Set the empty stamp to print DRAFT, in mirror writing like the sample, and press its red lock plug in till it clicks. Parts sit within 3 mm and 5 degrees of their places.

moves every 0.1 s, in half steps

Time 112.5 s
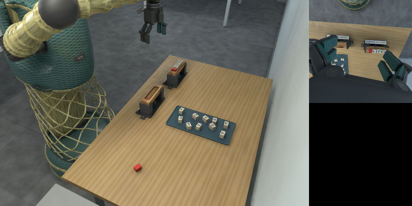C540 R499635537500600500563501578112e429565439

hold
R500504500
R500518500e500518500
R500534500e500536500
R500548500e500546500
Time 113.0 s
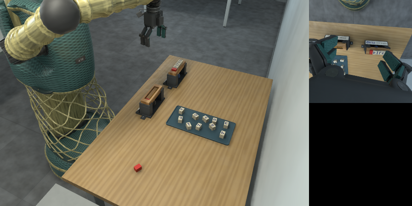C540 R499641537499600500563501578112e429569438

R500552500e503548500
R500548503e503546500
R501544502e500542500
R500542500e500542500
R500536500e497540500
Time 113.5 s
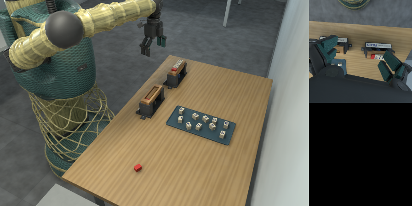C540 R499654537499600500563501578112e430581438

R500522500e496530501
hold
hold
hold
hold
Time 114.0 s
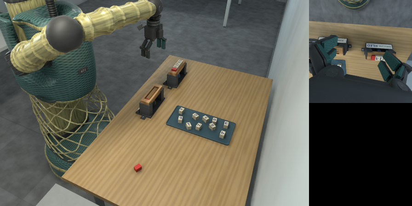C540 R499655537500600500563501578112e429585439

hold
R509504485501512502460
R521508468504526505460
R535516447508544507460
R544520430509558505460
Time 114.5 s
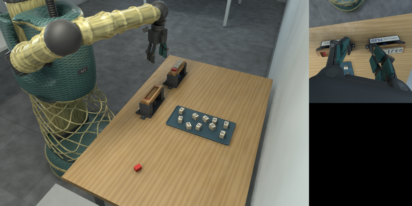C540 R504658528496600504580500560064e428587436

R549520420509562505480
R549522420512564506500
R551524419512564503500
R548524416511562501500
R548522416513564500500
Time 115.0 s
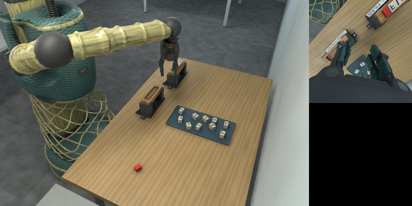C540 R518664506499599517600501505048e423592426

R550524415512564498500
R547526412510564497500
R546526410512564496500e471508470
R544528411511564494500
R546528410509562493500
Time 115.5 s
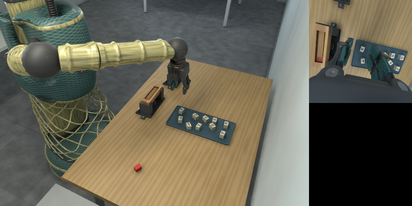C540 R530670484512596524587501451048e415596417

R543530410508562491500
R542532408508564488500
R540534409508564488500
R538536413506562488500
R533536425503554490500
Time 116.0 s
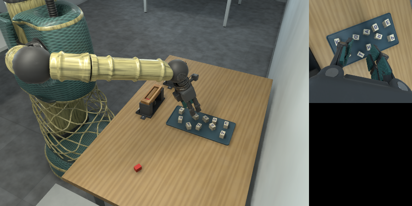C540 R542681458535592516541501409048e410597413

R525534442501542492500
R516528462499528493500e503488510
R509522480499514496500e505490509
R503510495499506498500e504496505
R500504500e501498502
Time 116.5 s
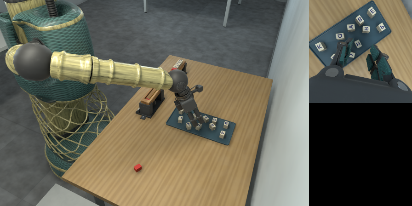C540 R545687450541591510523500403048e411596414

Re500498503
hold
R501498502
R501486502
R498478504
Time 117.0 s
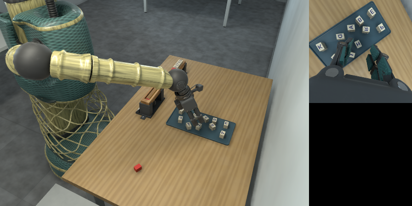C540 R545685450541591510523500403048e411595414

R490486516500496500500
R481506528500492500500
R481526528
R486534521500496500500
R493530513
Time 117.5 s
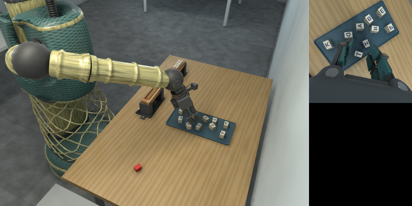C540 R541689456541591511527500404048e410595414

R497522505500498500500
R498510501
hold
R500500500
hold
R500502500500502500490
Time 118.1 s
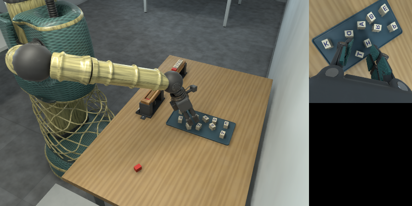C540 R541691456541591512528500404048e410596414

R506512498500506500500
R512522496500510500500
R510528497
R503524498
R499516498
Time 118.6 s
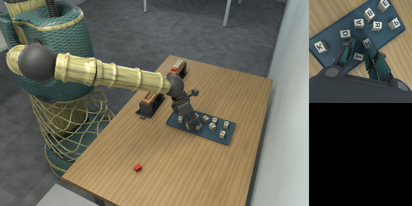C540 R543697455541591510523500403038e413597415

R500508500
R501504502
hold
R500500500500502500480
hold
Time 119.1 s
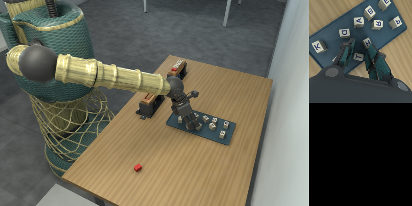C540 R543698455541591509523500403036e413598415

hold
hold
hold
hold
R498478501500500500490
R497456502500502500500
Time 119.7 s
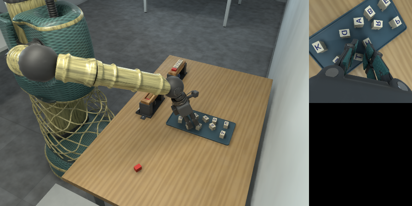C540 R543697455541591509522500403025e413597415

R488430514500518500500e485434530
R478420527500538500500
R470426539500554500500
R465444543500560500500
R463458540500562503500
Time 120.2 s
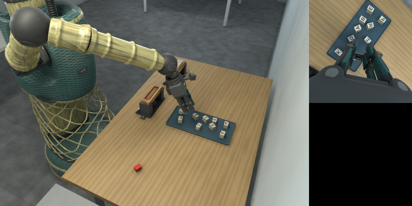C540 R536679462543590494486500401025e409572432

R461464541500562503500
R461468544500562500500
R461472544500562500500e508428619
R461476544501564502500e508442616
R459480545501564502500e509456608
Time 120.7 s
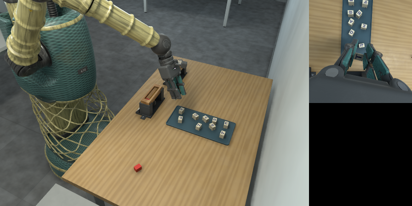C540 R525670473532590472433501426025e410550463

R458484544501562502500e508466601
R458484544501562502500
R456488548501564502500
R457490549501564502500e513492558
R457494549502562503500e516502526
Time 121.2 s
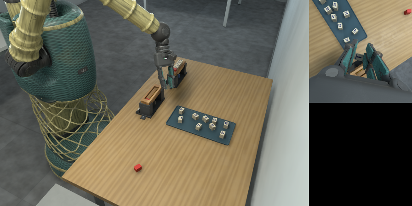C540 R514667485511590458403501476025e412543486

R458498546502562503500e518510501
R457504549501562502500e520518487
R459510548501562502500e523518490
R464518541501554502500e523514507
R472524535501542502500e523516500
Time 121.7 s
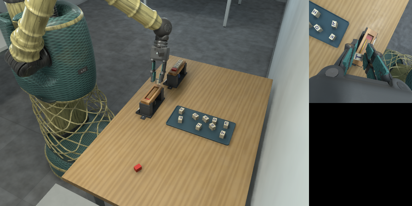C540 R502668497488590459405501531025e417546488

R481528525501528502500e523520484
R492526512501514502500e520520477
R497516502
hold
R500498503502500499500
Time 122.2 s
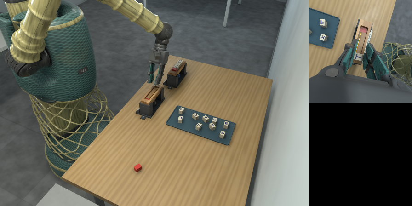C540 R500673500482590461410500543025e420549485

hold
R500500500
R502504496
R503506495500502500500
R503508498
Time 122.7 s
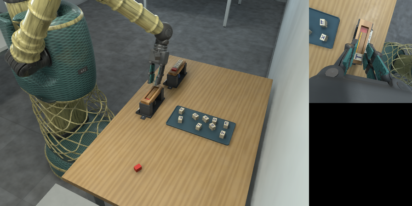C540 R500674500482591462410500544025e421550484

R500510500
R500512500
R500512500
R500510500
R500510500
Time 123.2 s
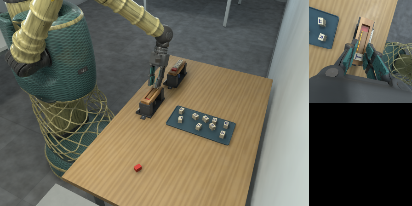C540 R500677500481591462410500544025e422551484

R500510500
R500512500
R501508502
R502504506
hold
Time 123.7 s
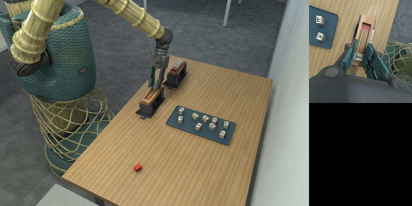C540 R500679500481590462410500544025e424552485

hold
R500500500500500500500
hold
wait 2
R500500500500500500510
hold
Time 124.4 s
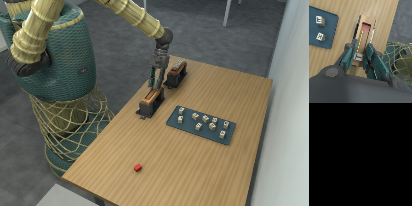C540 R500679500481590461410500544030e424552485

hold
hold
R500494503
R500478503503498500500
R504462499503494500513
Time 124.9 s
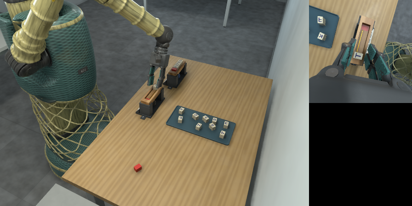C540 R501676500482591462410500543035e423551484

R517460479500474500500
R531470462500452500500
R538486455500442500500
R540502453499440498500
R541510455499438498500
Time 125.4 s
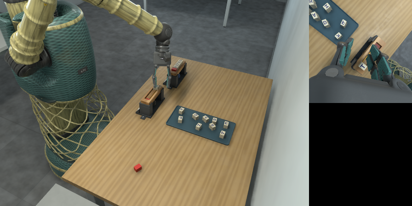C540 R510672490501591458400500498048e418551474

R541516455499438498500
R539518456499440498500
R539522456499438498500
R539522459500438500500
R538526457500438500500
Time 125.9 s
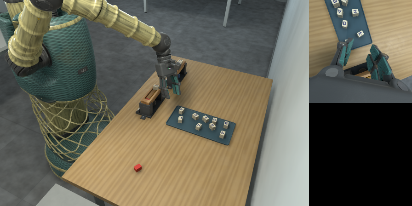C540 R520677479523591465417499444048e416558456

R538528457499440498500
R539530459499440498500
R539532459500438497500
R536536459502440499500
R528538465500448500500
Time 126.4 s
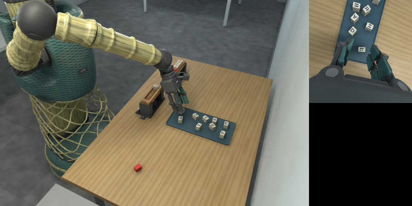C540 R530685468538591483460500408048e413572435

R523534474499460498500
R516528485500474497500
R508522491502484499500
R503512498
hold
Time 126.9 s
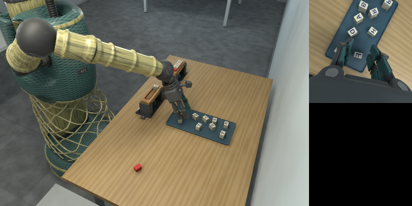C540 R533691465541591491477500403048e413582425

hold
R500500500
R502504499500500500490
R502512499
R502522499498502501500
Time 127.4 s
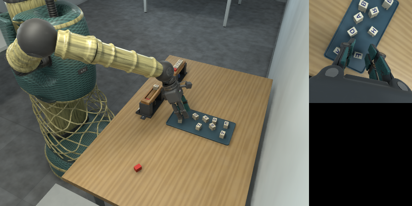C540 R534693464541591490477500403038e413582425

R503526500
R501522502
R498516501
R498510501
hold
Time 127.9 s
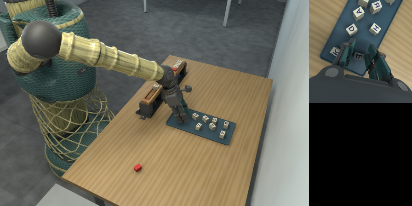C540 R534698464540591490476500403038e416584426

hold
R500500500500500500480
hold
hold
hold
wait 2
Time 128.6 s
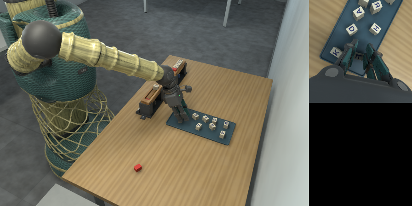C540 R534698464540591490476500403025e416584426

R500480500500500500490
R497456502500504500500
R486430511500520500500
R475418523500538500500
R466426535500552500500e490416574
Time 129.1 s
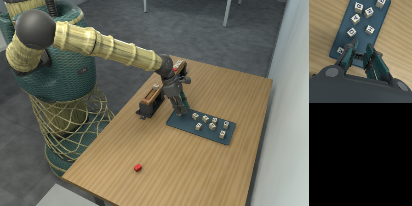C540 R532687466540591486466500406025e412575431

R460442537500560500500
R457456536500564500500
R456466535500564503500
R457472536500564503500
R457474539500564500500
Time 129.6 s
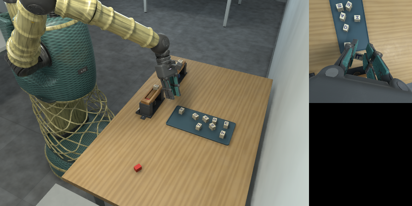C540 R520673476524591465418500443025e412557453

R454478539500564500500
R454482539501564502500
R455488540501564502500
R455492540501564502500
R454498542501564502500
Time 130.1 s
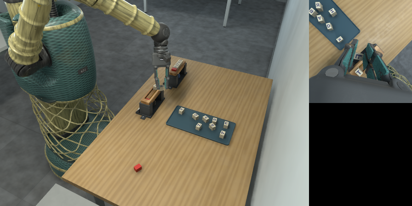C540 R507668486501591458400501498025e414549470

R455506540501564502500
R462514535500556503500
R469522532500544503500
R481526521501528502500
R491524507500514500500
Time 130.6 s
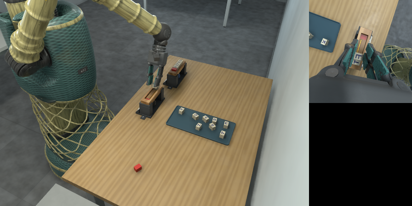C540 R498672495482590461409500541025e418549480

R496516501500506500500
hold
hold
hold
R501500502
R502504506
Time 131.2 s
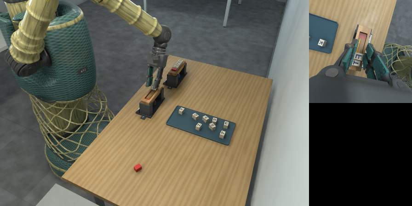C540 R498675495481590462410500544025e419549481

R502508506502500499500
R502510503
R500510500
R500512500
R500512500
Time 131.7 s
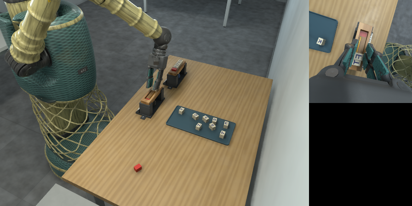C540 R498677496482591462410500544025e421550481

R500510500
R501508502
R501506504
R502502506
hold
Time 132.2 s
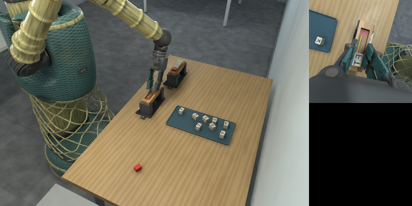C540 R498679496482591462410500544025e422551482

hold
R500500500500500500500
hold
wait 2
R500500500500500500510
hold
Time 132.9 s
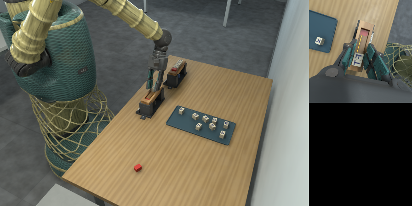C540 R499679496481591462410500544035e422551482

hold
hold
R501494502
R501476502500498500500
R504460499500492500500
R526456487500470500500
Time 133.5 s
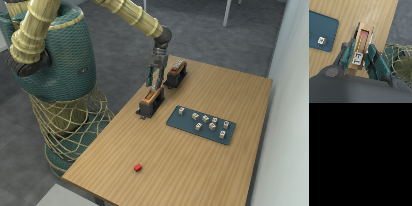C540 R499675496482591461409500542035e420550481

R547464476500448500513
R558482470500438500500
R558494470500436500500
R559502471499434498500
R560506473499434498500
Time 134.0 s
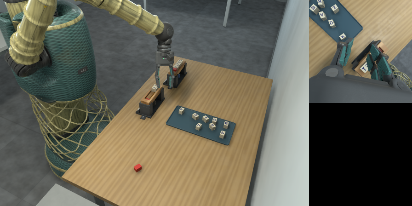C540 R514670489505591458401499488048e418552470

R559508474499434498500
R559510474502434499500
R559514474502434499500
R557516472499434498500
R557516475499434498500
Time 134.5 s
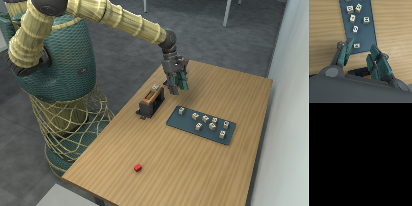C540 R530673482528591469426499433048e419562453

R555516479500434497500
R555518477502434499500
R554520475502436499500
R554522478500436497500
R554524478499434498500
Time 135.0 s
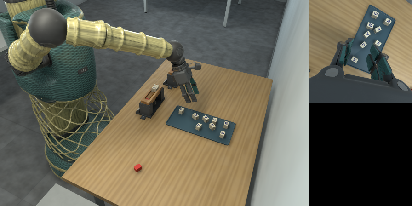C540 R544677476541591490478500403048e420580433

R554526478500434500500
R551528477502434499500
R549530479502434499500
R547532478500438497500
R542532482499446498500
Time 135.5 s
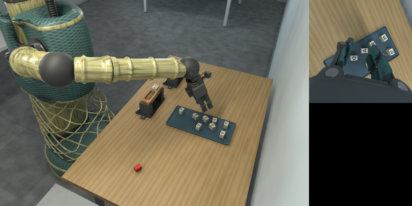C540 R558685470539591516538500407048e425608419

R532530485499456498500
R521526491500470500500
R512522496500482500500
hold
R501502502
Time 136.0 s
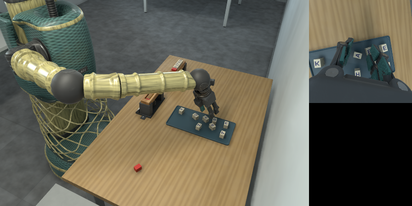C540 R564691468533591525560500420048e430621418

hold
hold
R493504498502500499485
R488506494500498497500
R489516493
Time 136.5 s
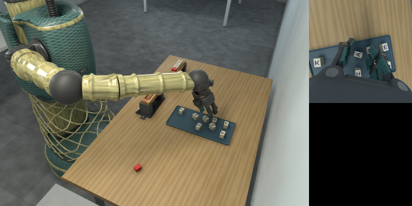C540 R562692467534590526560500420035e428622416

R496524498
R498524501
R499518498
R499510498
R500506500
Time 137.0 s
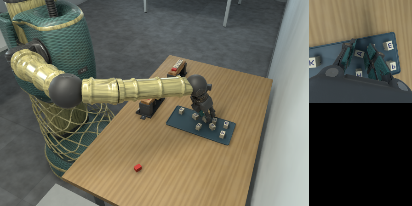C540 R562697467534590526560500420033e428624416

hold
R500500500500500500485
hold
hold
hold
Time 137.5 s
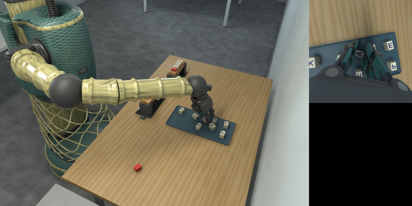C540 R562697467534590526560500420025e428624415

hold
hold
R500480503500500500490
R497458502500504500500
R482434506500520500500
R467424513500538500500
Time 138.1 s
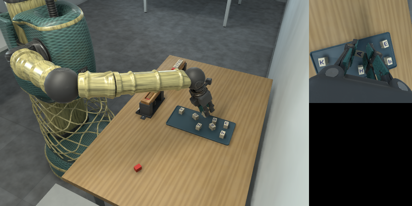C540 R559687468537590522552500414025e426618416

R458430518500552500500e462388517
R452448520501558502500
R449462520501560502500
R449468520501560502500
R448470521500562503500
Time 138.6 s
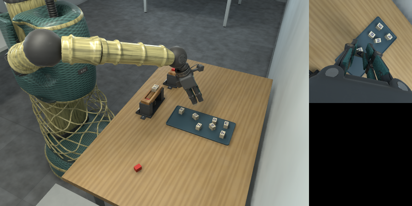C540 R546675473543590500500500400025e417589423

R449474520500562503500
R449478520501562502500
R449482520501562502500
R449484520501562502500
R448484521500562503500
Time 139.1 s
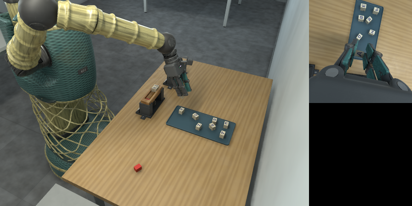C540 R532670477536590477445501417025e413567441

R448486521500562503500
R449488520501562502500
R449492523501562502500
R447492524501562502500
R447494524501562502500
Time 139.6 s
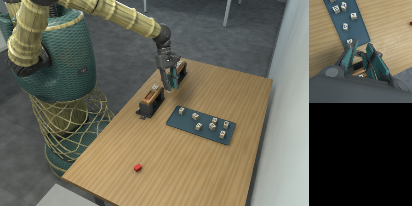C540 R517667483517591461408501461025e413554459

R448498521501562502500
R448500521501562502500
R447504524501560502500
R447508524501562502500e509484549
R449514523501560502500
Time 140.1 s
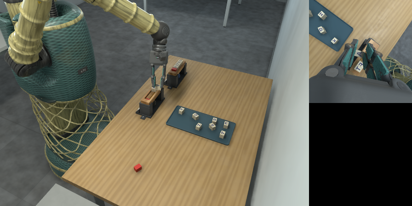C540 R503668488494591458401501517025e413548473

R456520522501552502500
R465526517502542503500
R477528510501528502500
R489524506501514502500
R495514504
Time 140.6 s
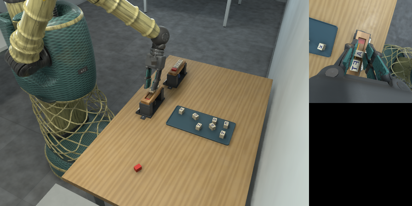C540 R496674491481591462410500544025e417548478

hold
hold
hold
R501500502
R502504503
R504506505
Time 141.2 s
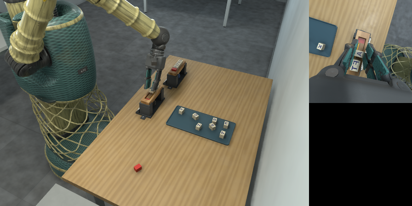C540 R496675491481591462410500544025e417549478

R502508503
R501510502
R500510500
R500510500
R498510501
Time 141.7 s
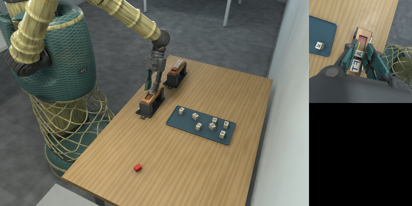C540 R496678492481591462410500543025e419550478

R498512501499500498500
R500508500
hold
hold
R500502500500500500510
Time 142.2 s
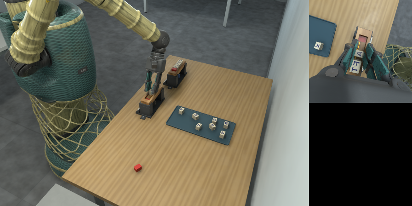C540 R496679492482591462410500544025e420550479

R500500500
R497498492
R492498486
R494500489
hold
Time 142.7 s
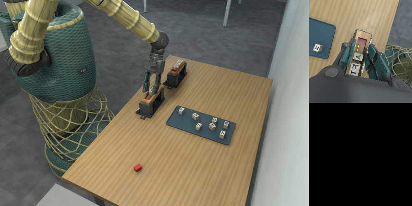C540 R495679490482591462410500544035e419550478

hold
R500498500500500500483
hold
hold
hold
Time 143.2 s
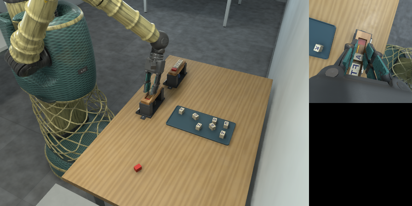C540 R495679490482591462410500544025e418550478

R502500506
R506500513
R507500515500500500490
R506500511
hold
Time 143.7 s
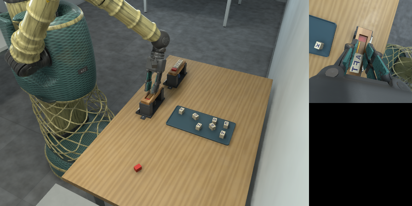C540 R496679492482590462410500543025e420550479

hold
hold
hold
R501500502502500499510
hold
hold
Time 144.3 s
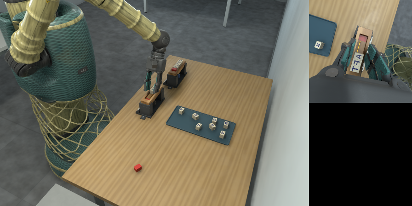C540 R497679492482591462410500543035e420550479

hold
R498488501
R500470500
R512456493500488500500
R535454480498466501500
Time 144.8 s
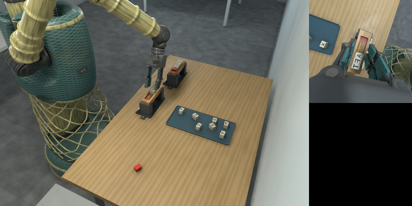C540 R499672491485591461407500537035e417549478

R553466471498448501513
R561484467500440500500
R561496464499438498500
R561504464499438498500
R561508467499438498500
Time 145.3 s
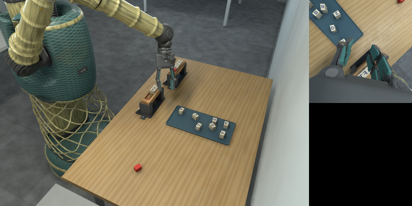C540 R515669482507591459402500482048e416552467

R561510467500438500500
R561510467500438500500
R562514466500438497500
R562516466500438497500
R561516467499438498500
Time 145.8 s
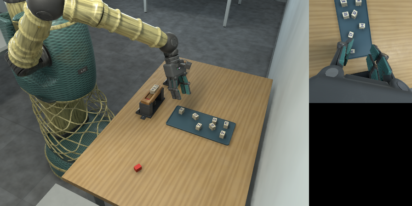C540 R532673473528591469427500431048e417563450

R561518467499438498500
R561520467500438497500
R561522467502438499500
R560522466500438500500
R561524467499438498500
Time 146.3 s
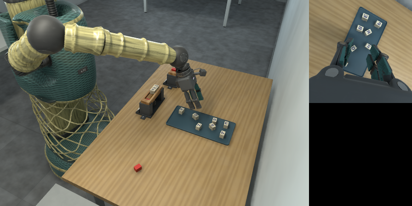C540 R548678465540591490477500403048e419582430

R559526468500438497500
R559530468502438499500
R560534466502438499500
R555536469500444497500
R546534474500452497500
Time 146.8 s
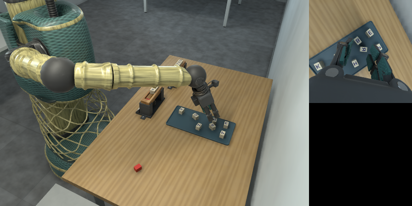C540 R564686456539591513531501405048e425609418

R533530484499466498500
R521526491499478498500
R510516497499488498500
R502508499
hold
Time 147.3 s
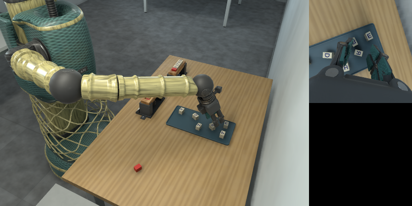C540 R567691454538591519545500411048e429620417

hold
hold
R500512500500500500490
R501524502
R501528502
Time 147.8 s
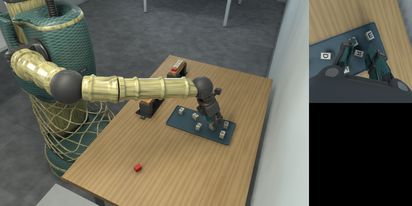C540 R568694454538591519545500411038e429621417

R500524500
R498518501
R498512501
hold
R500500500
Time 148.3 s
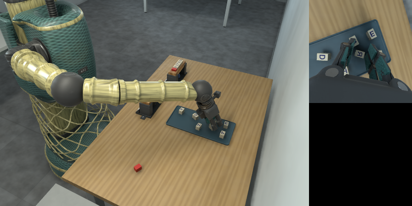C540 R567697455538591519545500411038e430623417

R500498500500500500480
hold
hold
hold
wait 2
R500480500500500500490
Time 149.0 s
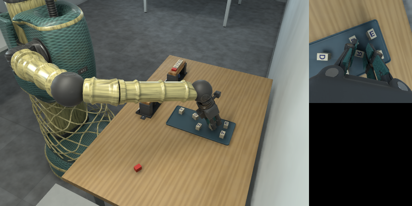C540 R567697454538591519545500411025e430623417

R497456502500498500500
R479430512500494500500
R459416522500490500500
R441418532500484500500
R426432538501480502500
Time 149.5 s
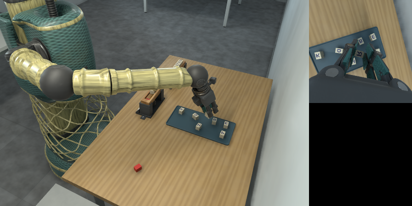C540 R560680459537591521551499414025e422614414

R418446545501478502500e443462474
R412452547501476502500
R409460549501476502500
R408466548501474502500
R406472549501474502500
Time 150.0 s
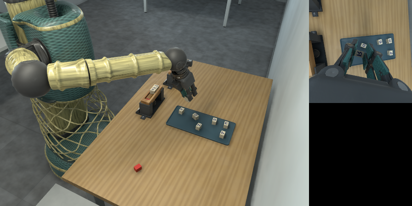C540 R536668471532590529568499427025e407606407

R405476550501474502500
R403482551501474502500
R403488551500474503500
R403498551500474503500
R406506552501474502500
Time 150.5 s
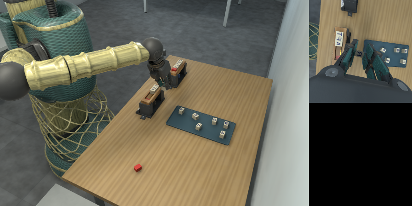C540 R510663484524591535583499445025e394604400

R421520542501478502500
R441530532501484502500
R466532519501490502500
R485526507501494502500
R494516502
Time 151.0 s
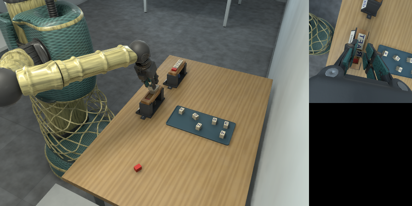C540 R496670491519591538590500456025e389607397

hold
hold
hold
R501502502
R501504504
R502504506
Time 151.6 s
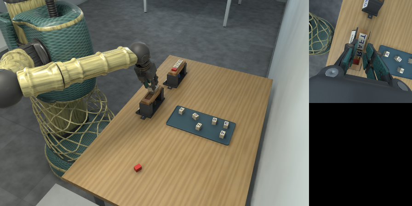C540 R496671492518591538590500457025e389608397

R501508504
R501510502
R500510500
R500510500
R500512500
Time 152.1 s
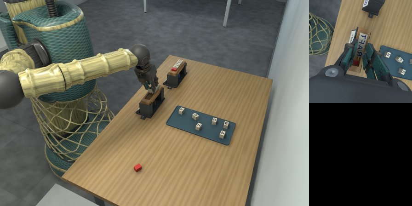C540 R496674492518591538590500457025e390609397

R500512500
R501510502
R501510502
R500512500
R500512500
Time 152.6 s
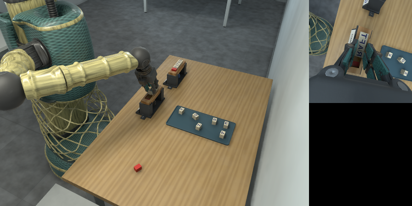C540 R496677492518591538590500457025e391610397

R500510500
R498510501
R500508503
R502504506
hold
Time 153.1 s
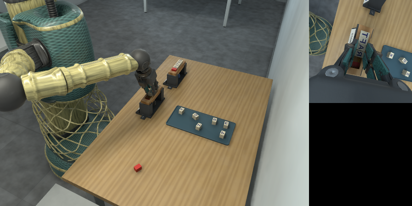C540 R496679492518591538590500457025e391611397

hold
R500500500500500500500
hold
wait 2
R501500502500500500510
hold
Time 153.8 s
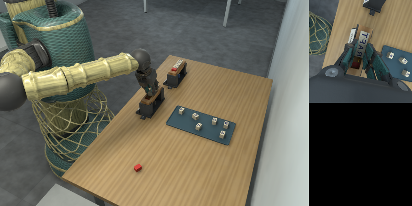C540 R496679492518591538590500457030e391611397

hold
hold
hold
R498488501
R500470503500500500513
R522460495500506500500
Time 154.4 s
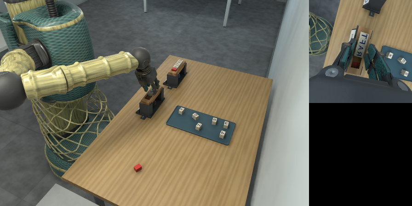C540 R496676493518591538590500457035e391609397

R556460481500516500500
R582476471500522500500
R592498468500524500500
R595516468500526500500
R595526465499526498500
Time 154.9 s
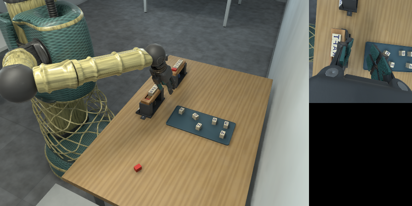C540 R517672486524591534580501440048e401607403

R592532465499526498500
R592534465499526498500
R591540466499524498500
R588546466499524498500
R578546469500522497500
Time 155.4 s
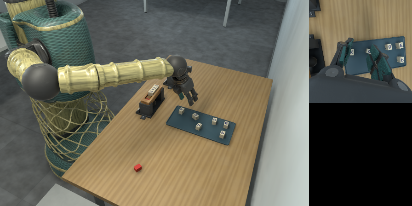C540 R542682476531591528565501424048e415611410

R561544477500518497500
R542536485499512498500
R524528491499508498500
R510520497499504498500
hold
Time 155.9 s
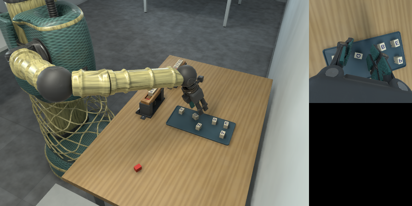C540 R552691473534591524557501418048e422616413

hold
hold
hold
R500512500500494500490
R499526498500490500500
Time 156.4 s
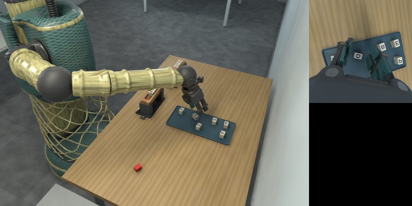C540 R552691473534591525558500419047e422616413

R499530498500492500500
R500524500
R500516503
R498510501
R500504500
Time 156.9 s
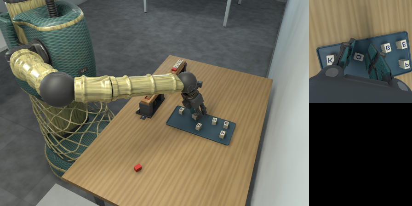C540 R552697473533591526561500421038e423620412

hold
R501500502500500500480
hold
hold
hold
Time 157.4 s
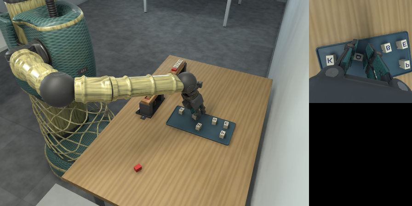C540 R552698473534591526561500421025e423620412

hold
hold
R500480500500500500490
R497456500500504500500
R484434502500522500500
R472428507500540500500
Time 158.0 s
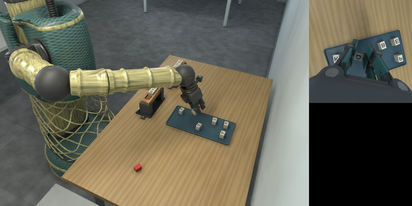C540 R551690473535591524555500416025e421614413

R463434509500552500500
R459450507498558501500
R458464505500562503500
R457468506501562502500
R457472506500560500500
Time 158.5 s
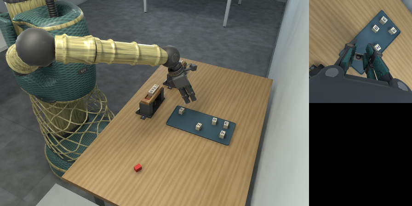C540 R539676474543590500499500400025e412587421

R457476506500562500500e486410562
R455480508501562502500e491418566
R452482507500562503500
R454482506500562503500
R452484507501562502500
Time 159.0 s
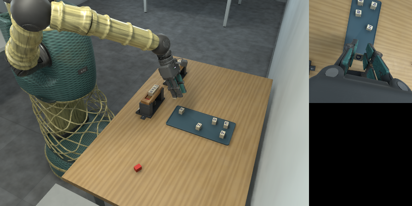C540 R527671475537590478449500414025e409566438

R452488510501562502500
R452488510501562502500
R452492510500560503500
R452494510500560503500
R450494511501562502500
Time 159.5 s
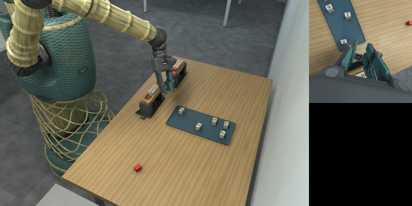C540 R513668477517591461408500460025e409555453

R449496513501562502500
R449498513501562502500
R450502514501562502500
R450508514501562502500
R451512516501560502500
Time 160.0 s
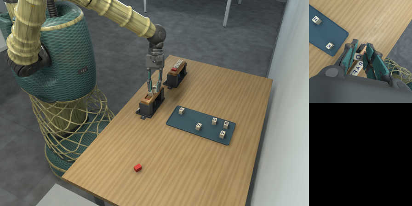C540 R498669480493591458401501517025e410549465

R458518515501552502500
R467524513501542502500
R479526509501528502500
R490524503501514502500
R496514501
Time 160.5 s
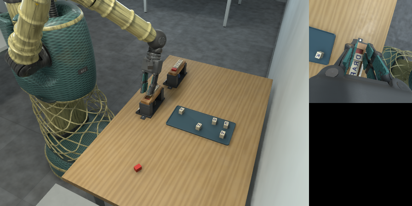C540 R492675482481591462410500544025e413549469

R498504501
hold
hold
hold
R501502504
R503506508
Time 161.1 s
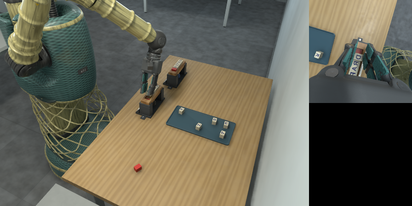C540 R492675483481591462410500543025e413549470

R502508506
R501510502
R500512500
R500512500
R498510501
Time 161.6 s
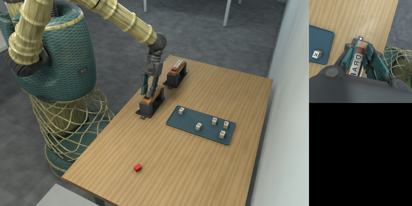C540 R492678483481591462410500543025e415550470

R500510503
R501506504
R504502505500502500500
R502500503
hold
hold
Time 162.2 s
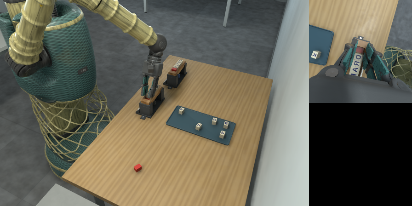C540 R492679484481591462410500544025e416551471

R500500500500500500500
hold
hold
hold
R501500502500500500510
hold
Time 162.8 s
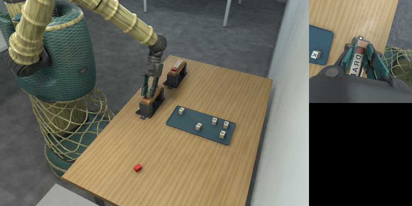C540 R492679484481590462410499544030e416551471

hold
hold
R500496500
R500480500
R500460497500498497513
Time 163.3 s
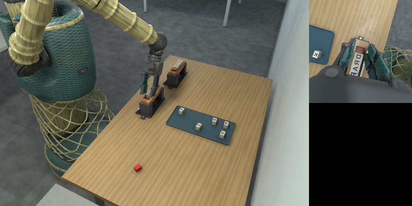C540 R493677484481590462410500544035e415550471

R495452465500486497500
R492456425500472500500
R492476397500462500500
R491494389500458500500
R491508389498458501500
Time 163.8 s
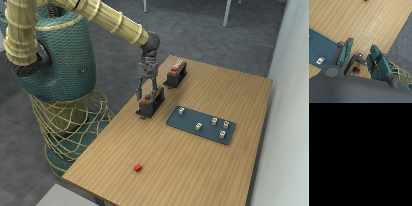C540 R491669464492591459402500519048e401548457

R491516389498458501500
R491520389499458498500
R490522391499458498500
R490526391499458498500
R493530391499458498500
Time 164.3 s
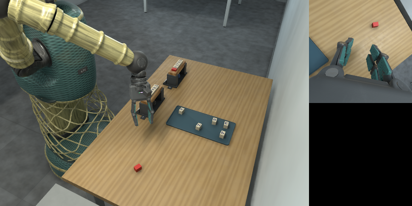C540 R489676431510591460403500476048e386555434

R491532392498460501500
R491534395498460501500
R492538397499460498500
R492542397499460498500
R492544412499466498500
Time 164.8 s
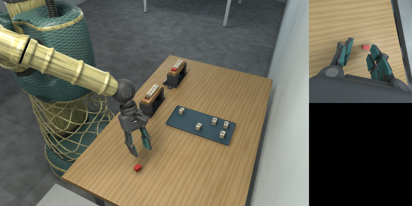C540 R486686403524591466418500442048e371569414

R494542431499474498500
R498532458499484498500
R498524478500492500500
R499514493500496500500
hold
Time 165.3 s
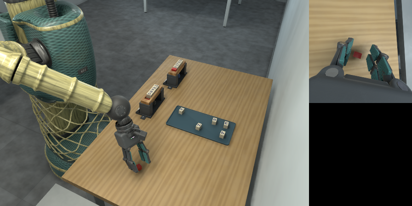C540 R486693395528591469426501433048e367577407

hold
hold
R503510500498508501490
R503520500498516501500
R504524502498512501500
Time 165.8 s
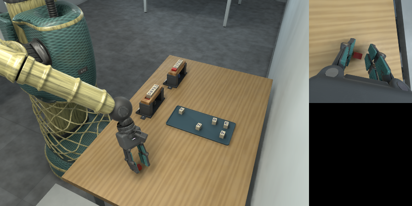C540 R486696395526591467421500439038e370577408

R501522502
R498516501
R500510500
R501504502
hold
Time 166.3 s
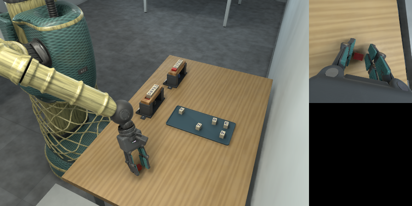C540 R486699395525591466421499439038e372578407

hold
R500498500500500500480
hold
hold
hold
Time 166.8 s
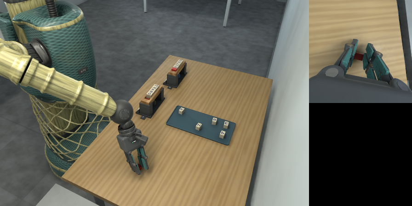C540 R486699395525591466421499439025e372578407

hold
hold
R501480502500500500490
R501458504500502500500
R501434520500508500500
R501422540500516500500
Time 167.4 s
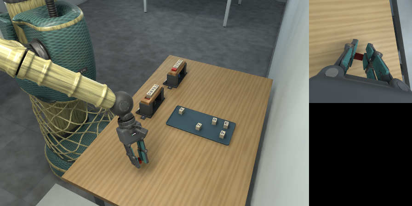C540 R486689398524591465418500442025e370574409

R503422562500524500500
R505434577500528500500
R506446587500532500500
R506454592501534502500
R506460595501536502500
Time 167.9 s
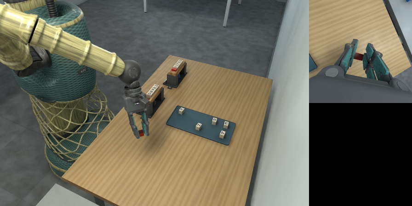C540 R487672420514590460405500468025e375560424

R506468597501538502500
R507472599501538502500
R506476600501538502500
R506480600500538500500
R506484600500538500500
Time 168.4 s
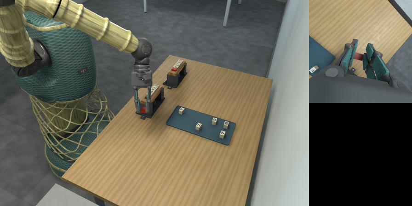C540 R489666446499590457400500503025e389549444

R506490605501538502500
R505496603501538502500
R507504602502536499500
R506512597502536499500
R506524582501530502500
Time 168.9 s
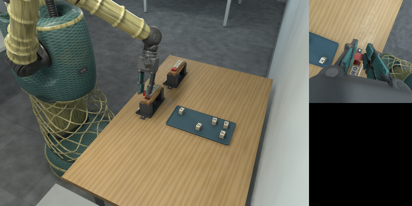C540 R490666473485590460407501536025e402545464

R504532560501522502500
R502532534503514500500
R500526516
R500514503
hold
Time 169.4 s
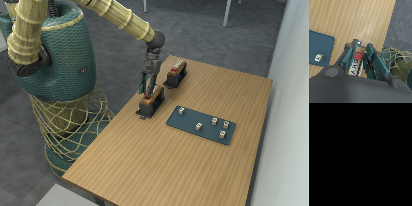C540 R490673480481591462410500544025e410548469

hold
hold
hold
R501502502
R500506500
R502508499
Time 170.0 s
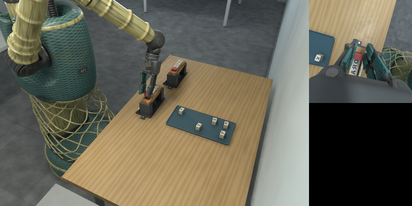C540 R490674480481591462410500544025e410548469

R500510500
R500512500
R500512500
R500510500
R500510500
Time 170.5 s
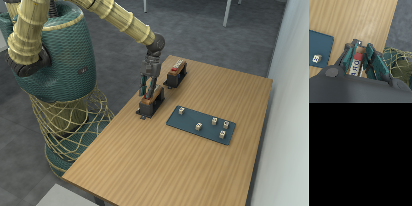C540 R490677479481591462410500544025e412549469

R500510500499500498500
R501512502
R500512503
hold
hold
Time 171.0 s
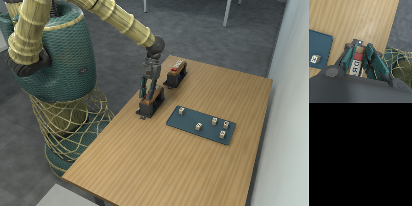C540 R490679480482591462410500544025e413550470

hold
hold
R502504499
R499508498
R499510498
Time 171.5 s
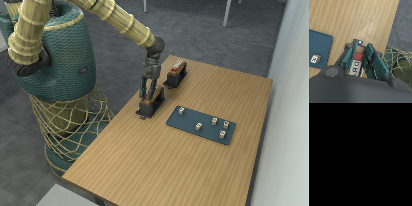C540 R490679480482591462410501544025e413550469

R499514498
R499518498
R499522498
hold
hold
R499514498
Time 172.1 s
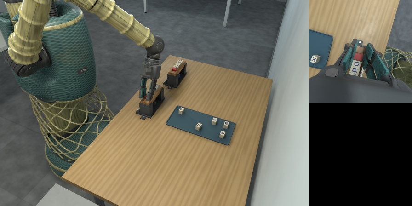C540 R490680480482591462410501544025e414550469

R500506500
R500504500
R500502500500500500510
R501500502
hold
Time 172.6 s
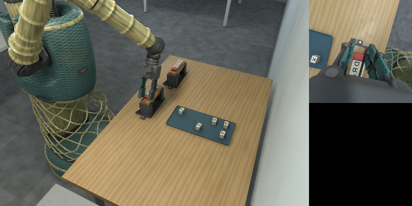C540 R491680480482591462410500544035e414550469

hold
R500498500
R499484498
R500466503500500500529
R507438515
R512420528
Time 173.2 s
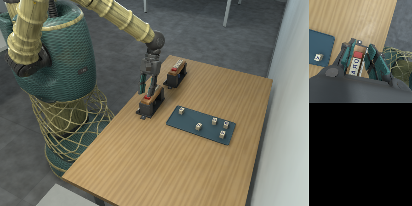C540 R491672481482591462410501544035e410547470

R515422532
R512436528
R507464515
hold
R502500499
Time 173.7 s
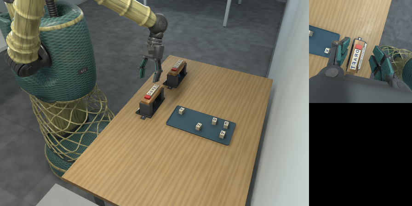C540 R493659486482591462410500544064e406544474

hold
hold
hold
hold
hold
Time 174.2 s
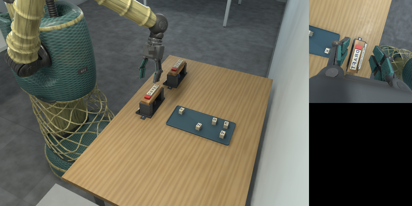C540 R494659486482591462410500544064e406544474

hold
hold
hold
hold
hold
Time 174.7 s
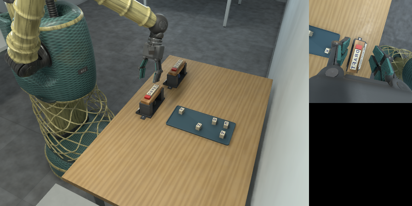C540 R494659486482591462410500544064e407544473

done
